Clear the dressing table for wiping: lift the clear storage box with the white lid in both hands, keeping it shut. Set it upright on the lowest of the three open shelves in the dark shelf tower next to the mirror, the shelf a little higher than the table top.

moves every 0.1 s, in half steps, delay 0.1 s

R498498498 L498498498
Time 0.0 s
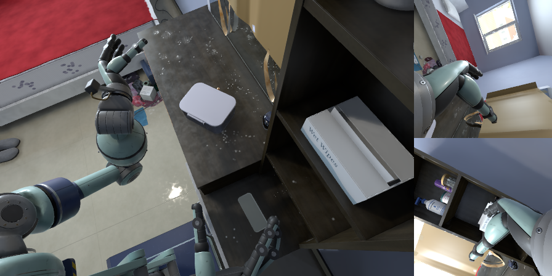C563 R498591259520483596598505480096t515488623i521606624m504606625r487607622e474668175 L437594364549485586583476449096t515512623i521394624m504394625r487393622e403670307

Lt505497501i501496499m500499500
Lt529479502i504486493m500489498r499496499
Lt553446491i508471482m501471491r497483493
Lt549418470i511465473m501458480r493471484
Lt526426464m502464477r491468477
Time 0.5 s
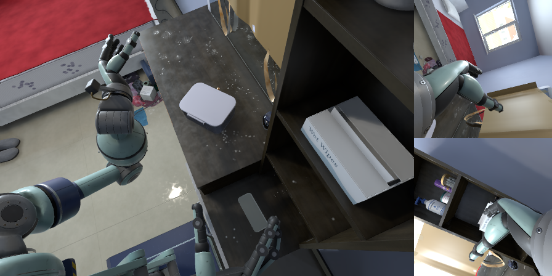C563 R498591259520483596598505480096t515488623i521606624m504606625r487607622e474668175 L438594364549485586583476449095t546491625i525382619m504380623r486387620e403670307

Lt502453474i505488487m501481483r493478481
Lt494478487i502494492m501492490r496488487
Lt494491495
Lt497496497
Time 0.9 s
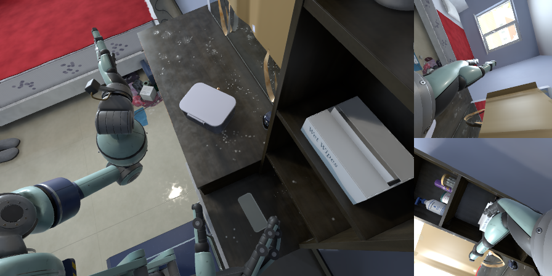C563 R498591259520483596598505480096t515488623i521606624m504606625r487607622e474668175 L437594364549485586583476449051t572417589i533358598m506345600r477354596e403670307

Rt505503501i501504499m500501500 Li501497496
Rt529521502i504515493m500511498r499504499
Rt553554491i508527484m501528492r497517493
Rt549582470i510532476m501539482r493527486
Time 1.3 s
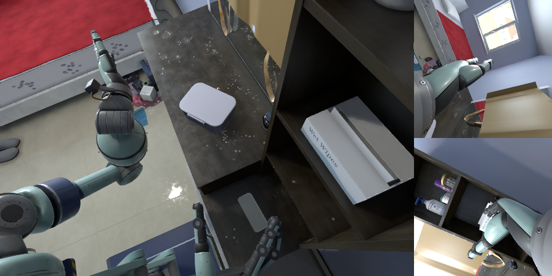C563 R498591259520483596598505480096t524493625i522610623m504609625r487608621e474668175 L438594364549485586583476449049t569413587i534355594m506343597r477352594e403670307

Rt526574464i509525476m502534479r492530480
Rt502547474m501520483r493521482
Rt494522486i503507491m501510489r496514485
Rt494509495m500505494
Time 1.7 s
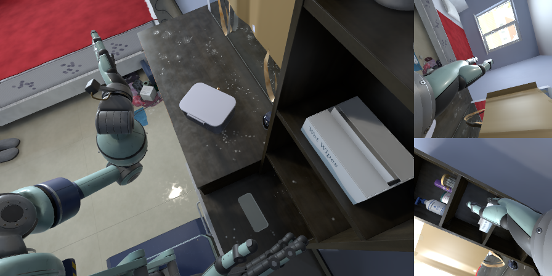C563 R498591259520483596598505480054t574578592i533642599m506652604r479641602e474668175 L438594364549485586583476449050t569413587i534354593m506343597r477352594e403670307

Rt497504497m500499501r500500501 Lm500501502r500501501
R496502500i500499501m500493508r501492509 L496502500502502504500i499503504m500505506r501504505
R498506500498500502500i499496505m500489511r501489512e513494483 L498510500502506508500i499506507m500508510r501507509
R500512502496500504500i499493507m500488512r501489510e521490477 L500518500505512516500i499509510m500510511r501510511
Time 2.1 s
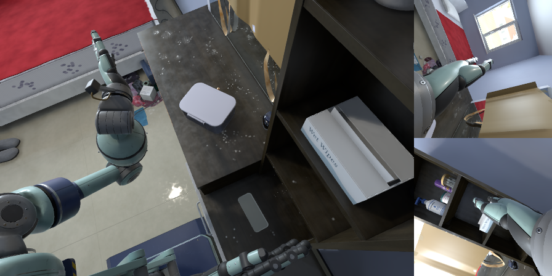C563 R498591259520483596598505480046t569587587i534643597m506653602r478644598e474668175 L438594364549485586583477449049t569413587i534355594m506344600r477354595e402670307

R502514502494500504500i499493507m500487511r501489509e523488477 L502524500505516522500i499507507m500512511r501511511
R502520502494498506500i499492507m500483512r502485510e523488473 L506528502507518526500i499506505m500511509r501510508
R504524504494498508500i498489508m500492505r501492506e529484469 L510532506507518528500t500499500i499505503m500513509r502513509
R506528504492500508500i498484510m500490506r502489506e523486471 L512534507507520530500i499505503m500507505r502517510
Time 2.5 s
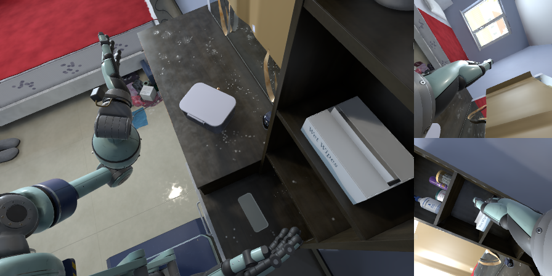C563 R499595259520487597598508481033t569587586i533634606m506636617r479628612e478666171 L439599364560490580579491439035t569413587i532368609m506359614r479366609e391673307

R508532504490500508500i500500499m500498501r500499501e511494477 L512534509509520532500i499506503m500511506r501509505
R508534504490498510500t498502500i499495503m500494503r501496502e501502482 L510534508509520532500i499507502m500511506r501508504
R508538506491498512500t496503499i499491505m500490504r501491504e497506486 L508536506507520530500i499508502
R508538506490500510500t495504498i498487507m500488505r501489505e497506488 L506536504507520530500i501492493m500502501r500502501
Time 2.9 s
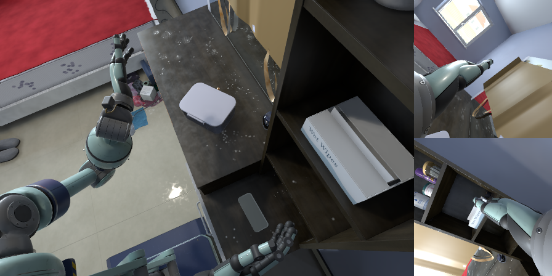C563 R501602260520494598597513481024t569588586i531626612m506628622r480622616e480664167 L443607365572501570569512429022t569412587i531378616m506372622r480381617e374674307

R510538506490500510500t496503499m500489505r501491504e497504488 L506536502507520530500t499500500i500502501m500505502r501505502
R510538506490498510500t503497501i500499500m500503499r500503499e499504486 L504534500507520530500i500504502m500501500r500501500
R510538506490498510500i500502499e499504488 L502534498509520530500t500501500
R508540506490498510500t504497501e499504488 L502534494509520530500
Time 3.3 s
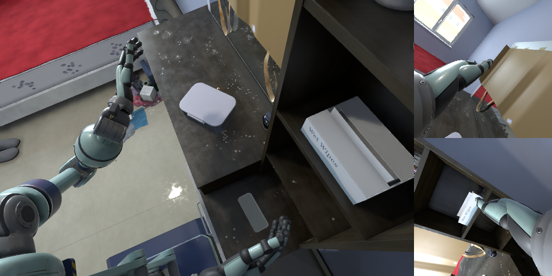C563 R504611262520502598596520480009t565591585i530613618m506617627r482611621e479666165 L445615365580514559553530421017t568412587i530381616m506378625r481386619e358671308

R508540506490500510500e498502490 L502534492507520530500r500499500
R510538506490500510500 L502532492507520530500
R510538504490498510500 L504534494507520530500
R510540504490498510500 L506534494507520530500
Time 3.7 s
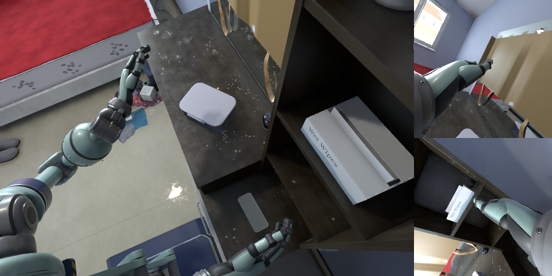C563 R506620263519510598594526479016t568588586i530615617m506623624r481616619e478667164 L446623363583529548532544416018t569413587i530384617m506377624r481384619e343665308

R510538506490500510500 L508534494507522530500e469450531
R510538508490500510500 L508536496507522530500e474446535
R508538506490498508500 L508538498509520530500e482446537
R510540506492498508500 L510538498509520530500e492448538
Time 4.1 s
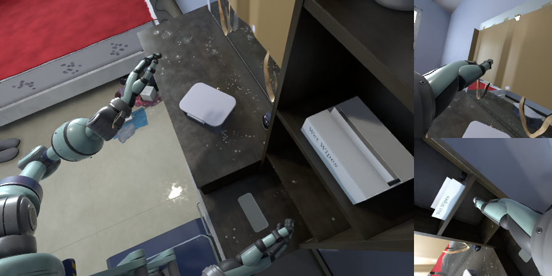C563 R509629264517518597592532478016t568588586i530615617m506623624r481616619e477668163 L448632362582545537508554416018t569413587i530384617m506377624r481384619e333655311

R510540506492500508500 L510538498507520530500e498444540
R510540506492500510500 L510540498507520530500
R510538506492500508500 L512540497507520530500
R510540504492500508500e504498496 L512540497507520530500
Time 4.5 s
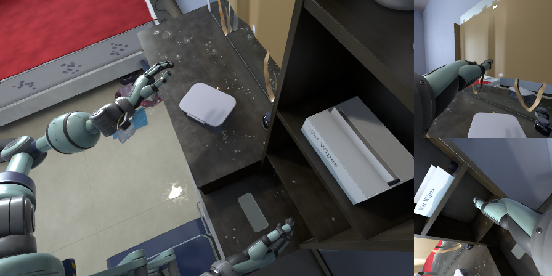C563 R511638266514525596590537477016t568588586i530615617m506623624r481616619e476669161 L451641361575560528484558420018t569413587i530384617m506377624r481384619e329645316

R510540504492498508500 L514542497509520530500
R512538505492498506500 L514544497509520530500
R510538506494500506500 L514544497507520532500
R508538506494500506500 L514546497507520532500
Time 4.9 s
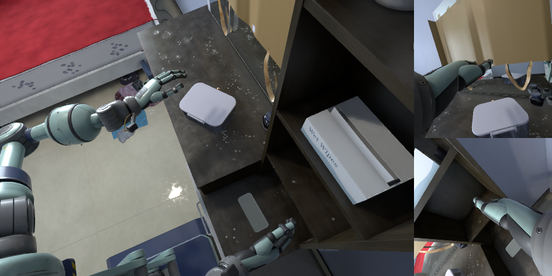C563 R514647267512531594588541476016t568588586i530615617m506623624r481616619e476669160 L454651361564574523460557428018t569413587i530384617m506377624r481384619e329635322

R508536504494500506500 L516548495507522530500e549428554
R508530504496500504500 L516550495507520530500
R506526504496500504500 L516552495507520530500e562440549
R504522504 L516554495507520528500e568442547
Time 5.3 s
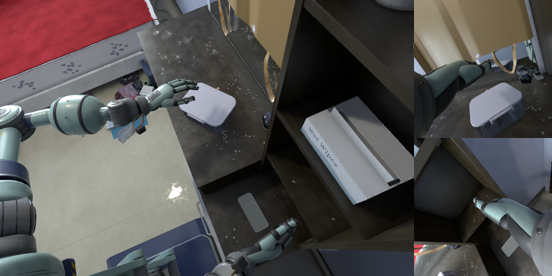C563 R517655268511535593586544474016t568588586i530615617m506623624r481616619e474670160 L457662360548586518437548439018t569413587i530384617m506377624r481384619e334623330

R502518502498498502500 L516554495507518526500
R502514502 L512548495507514522500
R502510500e508492502 L506536496505510514500
R500506500 L500520498502506508500
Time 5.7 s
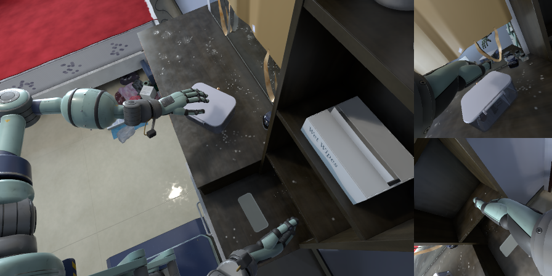C563 R518659269509536593585545474016t568588586i530615617m506623624r481616619e474671160 L461675360533593518422538451018t569413587i530384617m506377624r481384619e344614337

L496504498
hold
hold
hold
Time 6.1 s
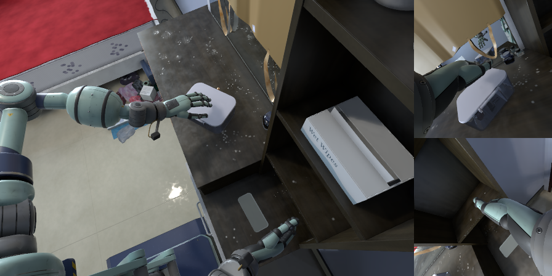C563 R518661269509536593585545474016t568588586i530615617m506623624r481616619e474671159 L462679359531593518419536453018t569413587i530384617m506377624r481384619e348610339

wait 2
R494496498 L488492501
hold
R496496498
hold
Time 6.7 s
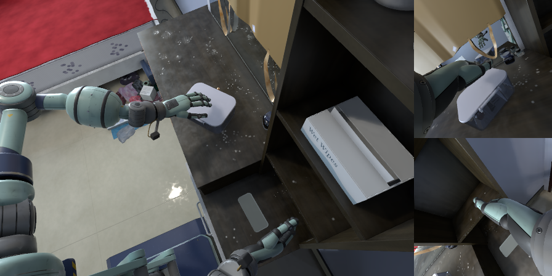C563 R518660269509536593585545474016t568588586i530615617m506623624r481616619e474671159 L462679359531593518419536453018t569413587i530384617m506377624r481384619e348611338

hold
L492512500
L494532500
L494540498
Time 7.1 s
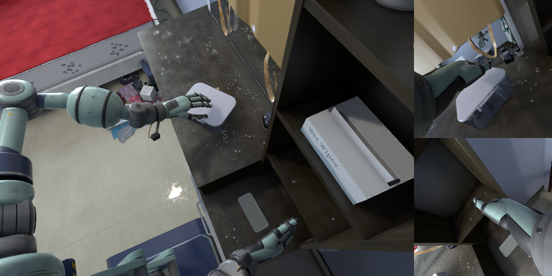C563 R518660269509536593586545474016t568588586i530615617m506623624r481616619e474671159 L462681359531593518419536453018t569413587i530384617m506377624r481384619e349610339

L496540498e583448520
L496542498e593458520
L498542500e591468516
L498538496498500500500e583478510
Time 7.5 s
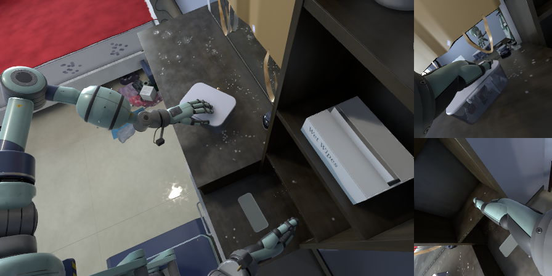C563 R518660269509536593585545474016t568588586i530615617m506623624r481616619e474671159 L462690359531593519419536453019t569413587i530384617m505375623r481384619e360602342

L494544496m500504502e582482508
L494538494494502506500i500504502m501507504r501505502e574484507
L498532490492504510500i500507503m502511506r502508504e570476505
L501530476493508512500i501509504m502513507r502510505e572474503
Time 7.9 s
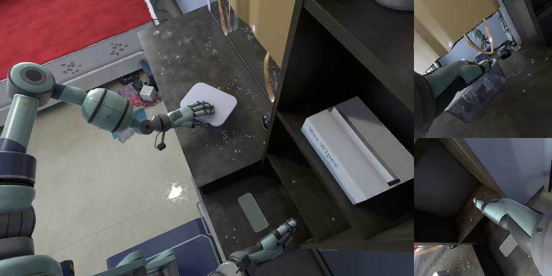C563 R517659268509536593586545474016t568588586i530615617m506623624r481616619e474671159 L462693359536591521422542454025t569413587i529378614m503368619r479377615e367600343

L500530460493512514500i502510505m503515508r503511505e574476501
L501528444491514514500i502512506m503517509r503513506e568476501
L503528432491518516500i502514506m504520510r504515507e572484499
L506530420491522516500i502515506m504521510r504515507e574482499
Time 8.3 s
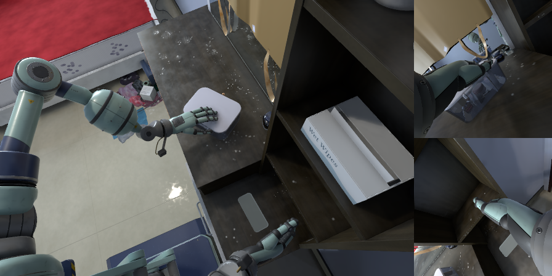C563 R518659268509536593586545474016t568588586i530615617m506623624r481616619e474671159 L465693350537591520419542459024t569413587i529379615m504369620r479378616e373597343

L510532411491524516500i501515506m504521509r504515506e592482494
L510532407491524516500i501516506m504523509r504516506e616468487
L510534411493524518500i501515506m504523509r504515506e631464478
L507534424493522518500m504523508r504515506e633464470
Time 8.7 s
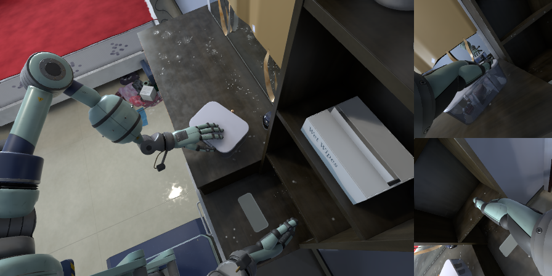C563 R517660268509536593586545474016t568588586i530615617m506623624r481616619e474671159 L470692333541590515415544471021t569413587i530382616m504372622r480382617e384594343

L503536436491518520500i501515506m504523508r504515506e636464460
L500538452491514520500i500514505m504523508e624468456
L496534462493512520500m504523508e602476457
L493518478e553478474
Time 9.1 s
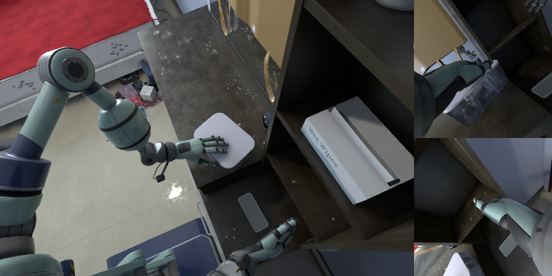C563 R517660268509536593586545474016t568588586i530615617m506623624r481616619e474671159 L473692322543590511413544479019t569413587i531384617m505374623r481384619e404586338

R500502504 L489498488491504520500m504524508e500476494
R492500510 L491476488481492515500e460482510
R483500519 L493456486470480505500i499507502m502519505r502508503e445488515
R475500527 L491448488460468494500i499496499m500512503r500502501e443498515
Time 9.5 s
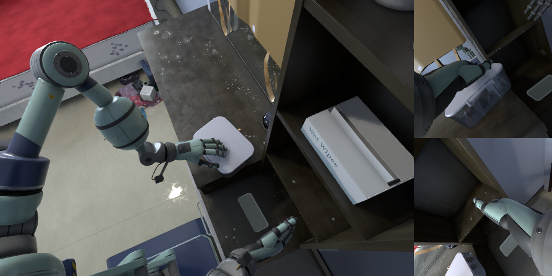C563 R517660270509536593585545474016t568588586i530615617m506623624r481616619e474671160 L473688319539592505412539473005t569413587i531396621m509389629r484395623e402582337

R471502533 L490446496455462486500i499490497m499497499r498492497e429518519
R466504542 L486458509453458484500i500489496m498484495r497489496e423534522
R460506550 L481470519453456482500m497482494r498491496e433540517
R456506554 L477478527453456480500m498487496r499495498e444540511
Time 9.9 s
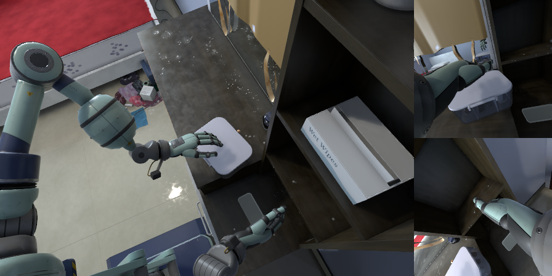C563 R511661278509536593585545474016t568588586i530615617m506623624r481616619e472672166 L472678319550586488429533438012t569413587i530386618m507386628r482387620e384585342

R456506554 L477480529455456480500m499494498
R456506554 L477478533455456482500
R456506554e498482550 L478474537455456480500
R455506556e520466543 L476472541455456480500
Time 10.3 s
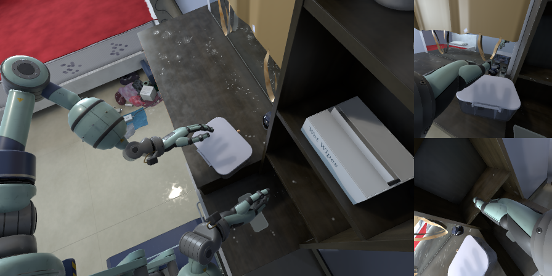C563 R502663290509536593585545474016t568588586i530615617m506623624r481616619e467672177 L469673324566572481458515411017t569413587i530385617m506377625r481384619e367595343

R458504552e528460539 L476472541459458482500e456536494
R471504533e521470529 L481478531471472487500e478522495
R485502515e513482515 L485488517486486493500e504498502
R492500506e508488510 L488490511492492496500e520482505
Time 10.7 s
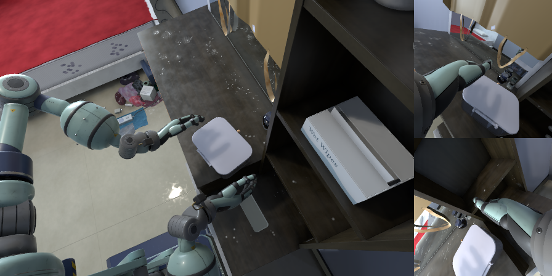C563 R495664299510536593586545474016t568588586i530615617m506623624r481616619e470666184 L466669331579559482482494402017t569413587i530385617m506377625r481384619e352607340

R492500506e508488508 L490492508494492498500e524480507
R492500506e508490508 L490492510494494498500e524480507
R490498506500500500500e506490510 L488494509492494496500
R490498506e506488510 L490490510494494496500
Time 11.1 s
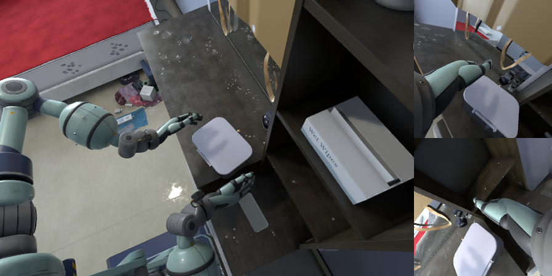C563 R494664301509536593586545474016t568588586i530615617m506623624r481616619e471665186 L466668333581556483487489401017t569413587i530385617m506377625r481384619e350609339

R492500506e506488510 L490492506492494498500
R492500506e506488508 L492490506492494496500
R492502506e506490510 L488490511494492496500
R492498506e506488510 L485488515494492496500
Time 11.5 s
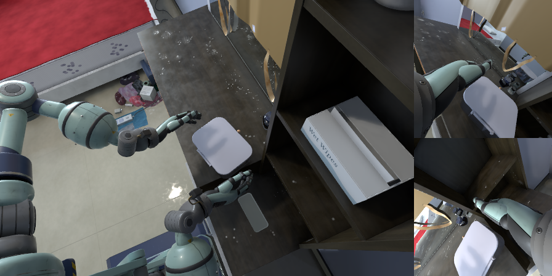C563 R493664302509536593585545474016t568588586i530615617m506623624r481616619e472663187 L466667334583553484491484402017t569413587i530385617m506377625r481384619e348610339

R490500506e506490510 L482490511494492496500e504504502
R486498511e509484514 L485490515486486495500e502522498
R483502519e509478520 L483490527475478489500e496538492
R481502525e509472524 L479492533469474487500e493544486
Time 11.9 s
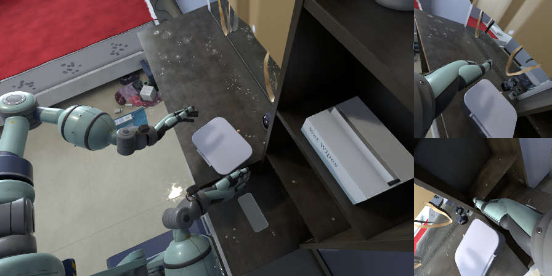C563 R491665304510536593585545474016t568588586i530615617m506623624r481616619e473661189 L465665337586549488500476403017t569413587i530385617m506377625r481384619e344618336

R481502523e509476522 L483500525473476489500e501548488
R485500515e507482518 L491504514482482491500e516542495
Re504488510 L494504504490492494500e520522503
hold
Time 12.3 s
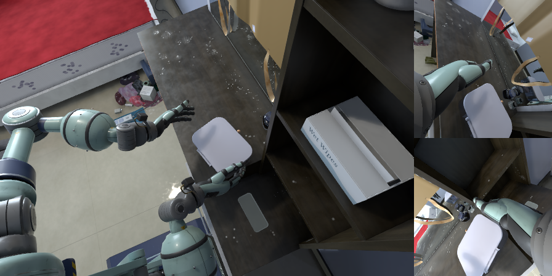C563 R488665309510536593585545474016t568588586i530615617m506623624r481616619e474657193 L463666343591541494513460409017t569413587i530385617m506377625r481384619e340629331

L494496498500500500500
hold
hold
R500516502e508490502 L498516500e520524501
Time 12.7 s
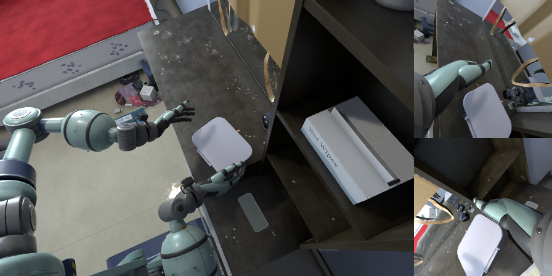C563 R488665309510536593585545474016t568588586i530615617m506623624r481616619e474657193 L464666343591541494513459410017t569413587i530385617m506377625r481384619e340630331

R502538506e514484501 L506536500e526552491
R506558510e514480505 L516556499e533584478
R509568512500502500500e504490508 L522568499500502500500e538606462
R505568514e489502515 L524568491e542614448
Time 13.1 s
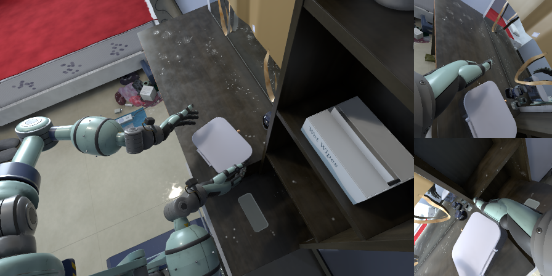C563 R489674311510536593585545473016t568588586i530615617m506623624r481616619e476654193 L467675343591541494512459410017t569413587i530385617m506377625r481384619e342639328

R495556518 L523556485500502500500e544604446
R487532523498500500500 L521532479e544574460
R483512525 L517514475e543546478
R479500525500500500500 L515502473e540530490
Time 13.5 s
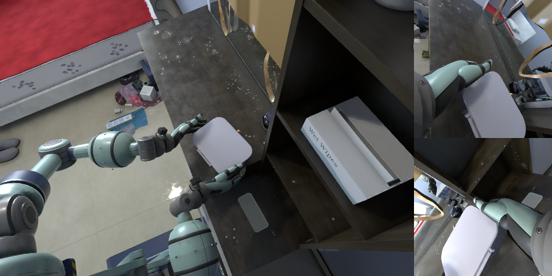C563 R489684315511537592585545473016t568588586i530615617m506623624r481616619e473656196 L473685339591541492511459409017t569413587i530385617m506377625r481384619e347658318

R479498523r500499500 L513498475e538526494
R483492517r499497501 L507492482e532516499
R484484511i500497502r499495502 L505486488i499504502r499505502e526506503
R488468507i500494503r499492503 L504470490i499506503m500504502r499508503e525498511
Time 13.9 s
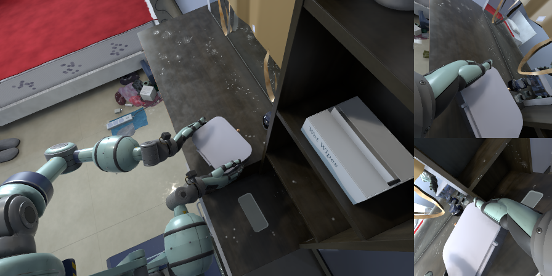C563 R487684318513538592585544470021t568588586i530620615m506627622r481622616e470655201 L475684336590542494513460409022t569413587i530379615m506373623r481378616e351662316

R490450504i500492504m500494503r500491504 L501456488i499508504m500505502r500510504e525494517
R492434498i500491504m500493503r500489505 L503440482i500509504m500506503r500511505e531492519
R494426490i500491504m500493504r500488505 L505428476i500510505m500507503r500512505e537494520
R495426484i501490504m501492504r500488505e532472491 L509428468i500510505m501507503r500512506e543498518
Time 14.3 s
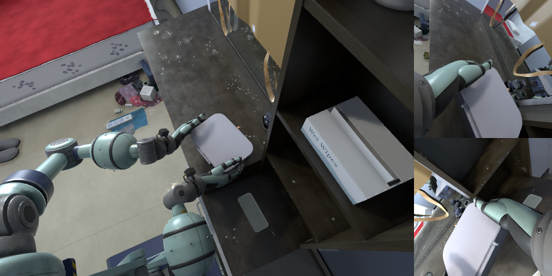C563 R488675317513538592585544470020t568588586i530620616m505626623r481621616e472652200 L475675335590542494513460409021t569413587i530380615m505374623r481379616e352660319

R495434482i501490504r500487505e540462488 L512438463i500510505m501507503r501513506e549504514
R495444486i501490504m501492503r501487505e534464490 L513450467i500510504m501507503r501513506e546506508
R492458492i501489504r501487506e522478493 L509464472i500511504r501514506e540508506
R488472501m501492503r501487506 L505478478i499511504m501507503r500515506
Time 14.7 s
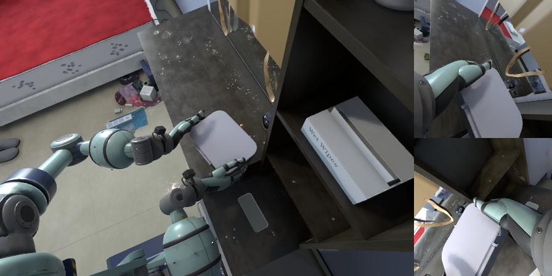C563 R490664311513538591585544469018t568588586i530618616m505624624r481619617e480646198 L477664330590543495513461409019t569413587i530382617m505376624r481381617e358658322

R484484507i500489504r500486506 Li499511504
Lr500515506
Ri500489505r500486505 Li499511504r500516506
R482490509r501485505 L503496486
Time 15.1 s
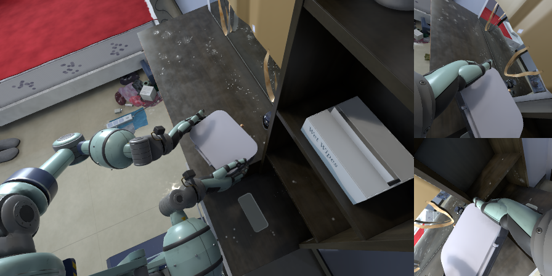C563 R490663310514539591585543469017t568588586i530617616m506624624r481618618e481645197 L477662330590543495514461409018t569413587i530383617m506377624r481382618e359658322

R486486497506494502500 L507492472m500506502r500516506
R489480482506496502500 L514488455496506496500i499511504r501517505
R494474464504500502500i500489504r500485505 L523482437496510496500i499511505
R500472450502506502500e521498469 L530478421496516496500e566524489
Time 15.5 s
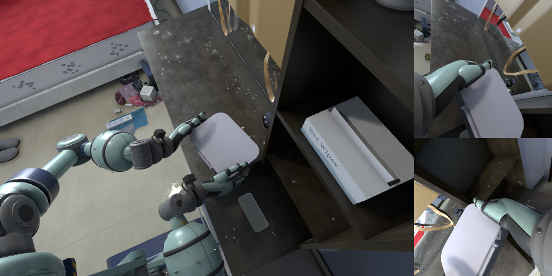C563 R492661306515539591584543467017t568588586i530616617m506623624r481617618e483645194 L479661325590543495513461409017t569413587i530384617m506378624r481383618e362660322

R503470436502514500500r500484506e519502467 L538474408496522494500r501517506e572522489
R505468428502520498500e499528468 L541474400496526496500i499512504m500505502e577522484
R507472424502524500500r501484506e479556469 L545478394494528496500e583524478
R512478421502522500500e467568469 L547482392494528496500m500504502r500518506e585524474
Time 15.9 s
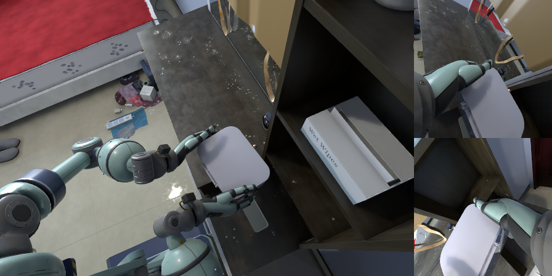C563 R497657289530541586578541453017t568588586i530616617m506623624r481618618e485648187 L486656309589543484502462408017t569413587i530384617m505378624r481383618e373663320

R521484423502518500500r501483506e468566459 L549490390494526496500e588528464
R531490427504510500500i500488504r501482506e488544449 L553494393494520496500e592528454
R551494444504502500500e511516439 L570498411e600522449
R570494465m500495503e523496443 L587500432i498513505r501519507
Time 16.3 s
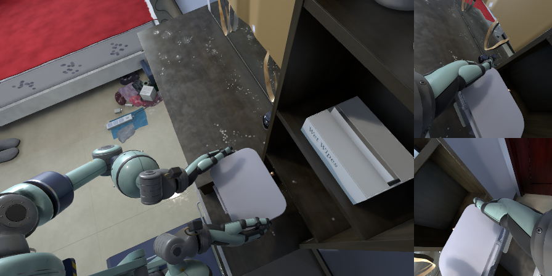C563 R505655271543543579570539441017t568588586i530616617m506623624r481618618e481660178 L496654291587543474492461408018t569413587i530384617m505377624r481383618e389668314

R584496496r501481506e526484465 L600502461m501504502
R589496520e524478489 L604502487
R588496540e519474511 L600502507i499513505r501520507
R582494548m500496501r501481507e515470525 L595500516
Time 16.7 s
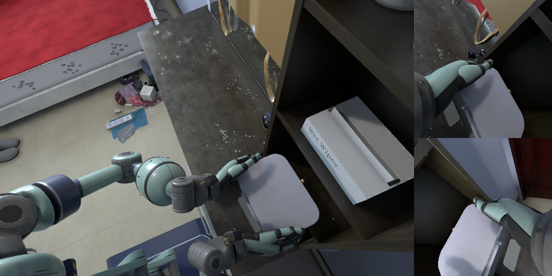C563 R525656268543544579570539440016t568588586i530616617m505622625r481617618e486657170 L516655288586543474491461408017t569413587i530384617m505377625r481383618e406668308

R572494549i500488504e511470532 L587500514r501520506
R562494545r501480506e510470536 L579500510
R550492540r501480506e506474536 L566500507m500503501
R540492538e504476534 L556498501i499512504m500502501
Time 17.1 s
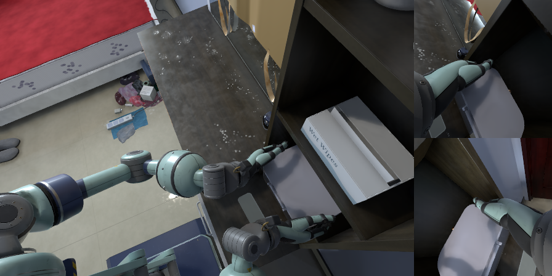C563 R543657275543543579570539440016t568588586i530615617m505622625r481616619e489652174 L533656295586543473491461408016t569413587i530385618m506378625r481384619e417663306

R530492535i500489504m501498501e502478534 L546498498m500501500
R524492533e501480532 L540500494
R513498529m501499500 L532506493i499511503
R505504526i500490504 L524512489i499510503m501500500
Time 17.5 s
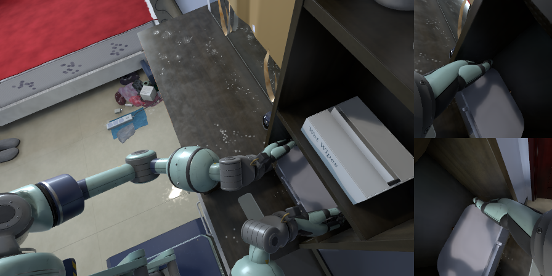C563 R552658278543543579570539440015t568588586i530615617m506622625r481616619e490648177 L542657298586543473491461408016t569413587i530386618m505378625r481385619e423660305

R495506522 L513514485
R489506519m500499500 L507514482r502518505
Rm500500501 L503508480m500499500
R485496517m499501500 Li499509504r501517505
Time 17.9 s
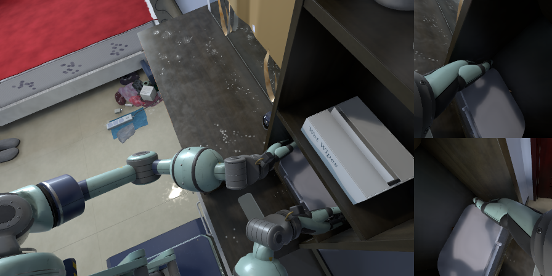C563 R553660279543543579570539440015t568588586i531614618m506621625r482616619e489648179 L544660299586543473491461408016t569413587i530385617m506378625r481385619e424660304

Ri499491504 Lm499499499r501517505
Rm500501499
hold
R489494515i499500500m500509496r498490504 L501498484i500501501m500492496r500508503
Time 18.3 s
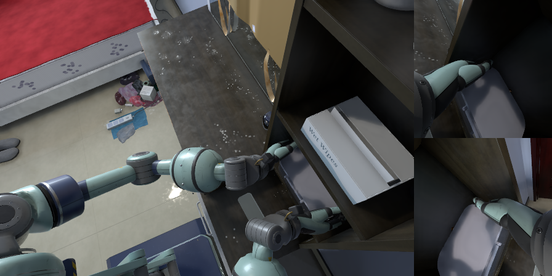C563 R553661279543543579570539440016t568588586i531615618m506623624r482616619e489648179 L544660299587543473491462408017t569413587i530385618m505377624r481384619e424660304

R490494508i500507497m500514493r497498501 L500498490i500494497m500487493r499501500
R494492502i501509495r497500500 L498496496i501492496r498499500
R498494494i501509495r497501500 L494496504i501493496m500494497r498498500
R500494490i501506496r498501499 L492496508i501494496r499498499
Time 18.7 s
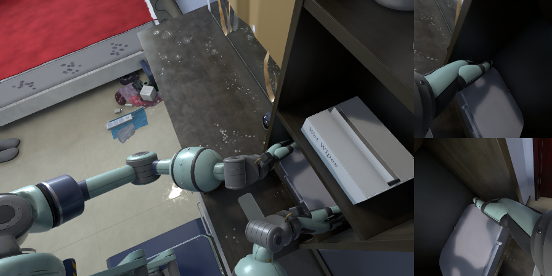C563 R553660279542542581571540442026t568588586i531622614m506636618r479619617e489648178 L544659299586541471489460409027t569413587i531377614m505365618r480380617e423661304

R500494492r498503498 L492498508r499497498
R490494490i500502499r501507496 L486496503r500493496
R475496487r501508496 L474496495r500493496
R455496480r502506497e497510486 L453498484
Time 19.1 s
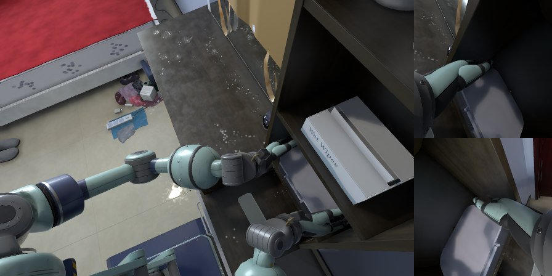C563 R552659278541541581571541443029t568588586i532628611m506637617r478624615e490649176 L543659300586541470488459409030t569413587i532373611m505364617r479375614e422661305

R437494473e495516480 L437496475
R422494467e491522476 L423494469
R414494464e489526474 L414494468e457516512
R412490460e489524474 L409492470
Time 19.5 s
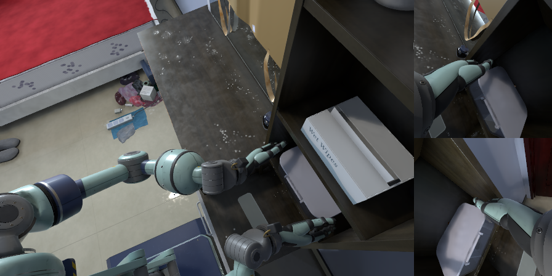C563 R539658272541541581571541443030t568588586i532628611m506637617r480629613e488653170 L529658295586541470488459410030t569413587i532373611m505364617r479372612e414665306

R416486454e491520472 L407488476
R426482451e485524475 L413482484
R436478451e471536483 L421478490
R450478458e464542494 L436480495
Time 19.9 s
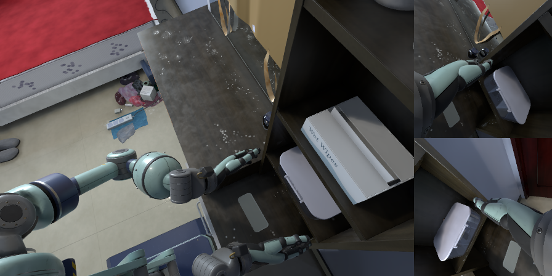C563 R523656262541541581572541443030t568588586i532628611m506637617r480629613e486659164 L511655290587541471488459410030t569413587i532373611m505364617r479372612e402668310

R465484470e472530499 L452484498
R479490483 L472490499
R490494492
hold
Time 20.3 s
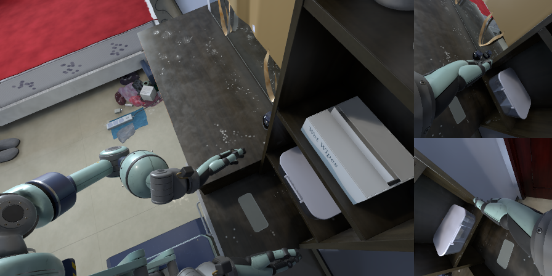C563 R516653256541541581572541443030t568588586i532628611m506637617r480629613e480666162 L502653290586541470488459410030t569413587i532373611m505364617r479372612e396668313

hold
L496498498
hold
hold
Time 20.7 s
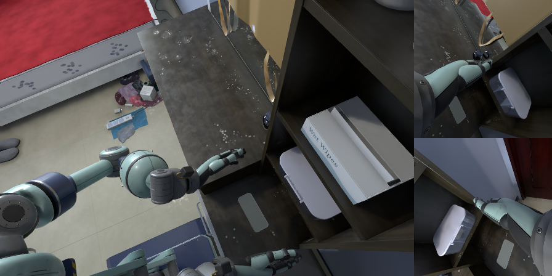C563 R516653256541541581572541443030t568588586i532628611m506637617r480629613e480666162 L502653290586541470488459410030t569413587i532373611m505364617r479372612e396668313

hold
hold
hold
hold
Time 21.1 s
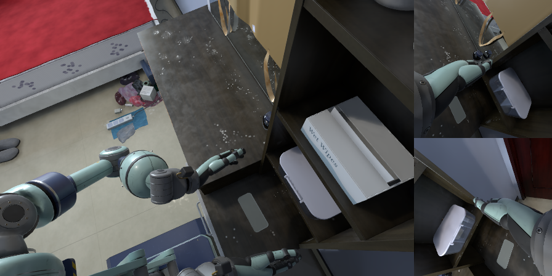C563 R516653256541541581572541443030t568588586i532628611m506637617r480629613e480666162 L502653290586541470488459410030t569413587i532373611m505364617r479372612e395668313

hold
hold
hold
hold
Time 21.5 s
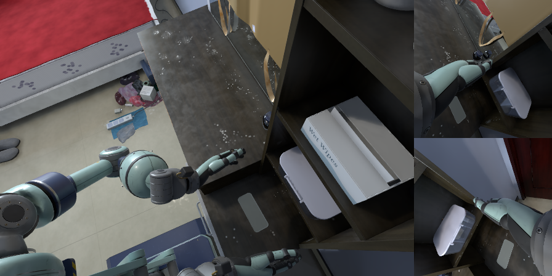C563 R516653256541541581572541443030t568588586i532628611m506637617r480629613e480666162 L502653290586541470488459410030t569413587i532373611m505364617r479372612e395668313

done
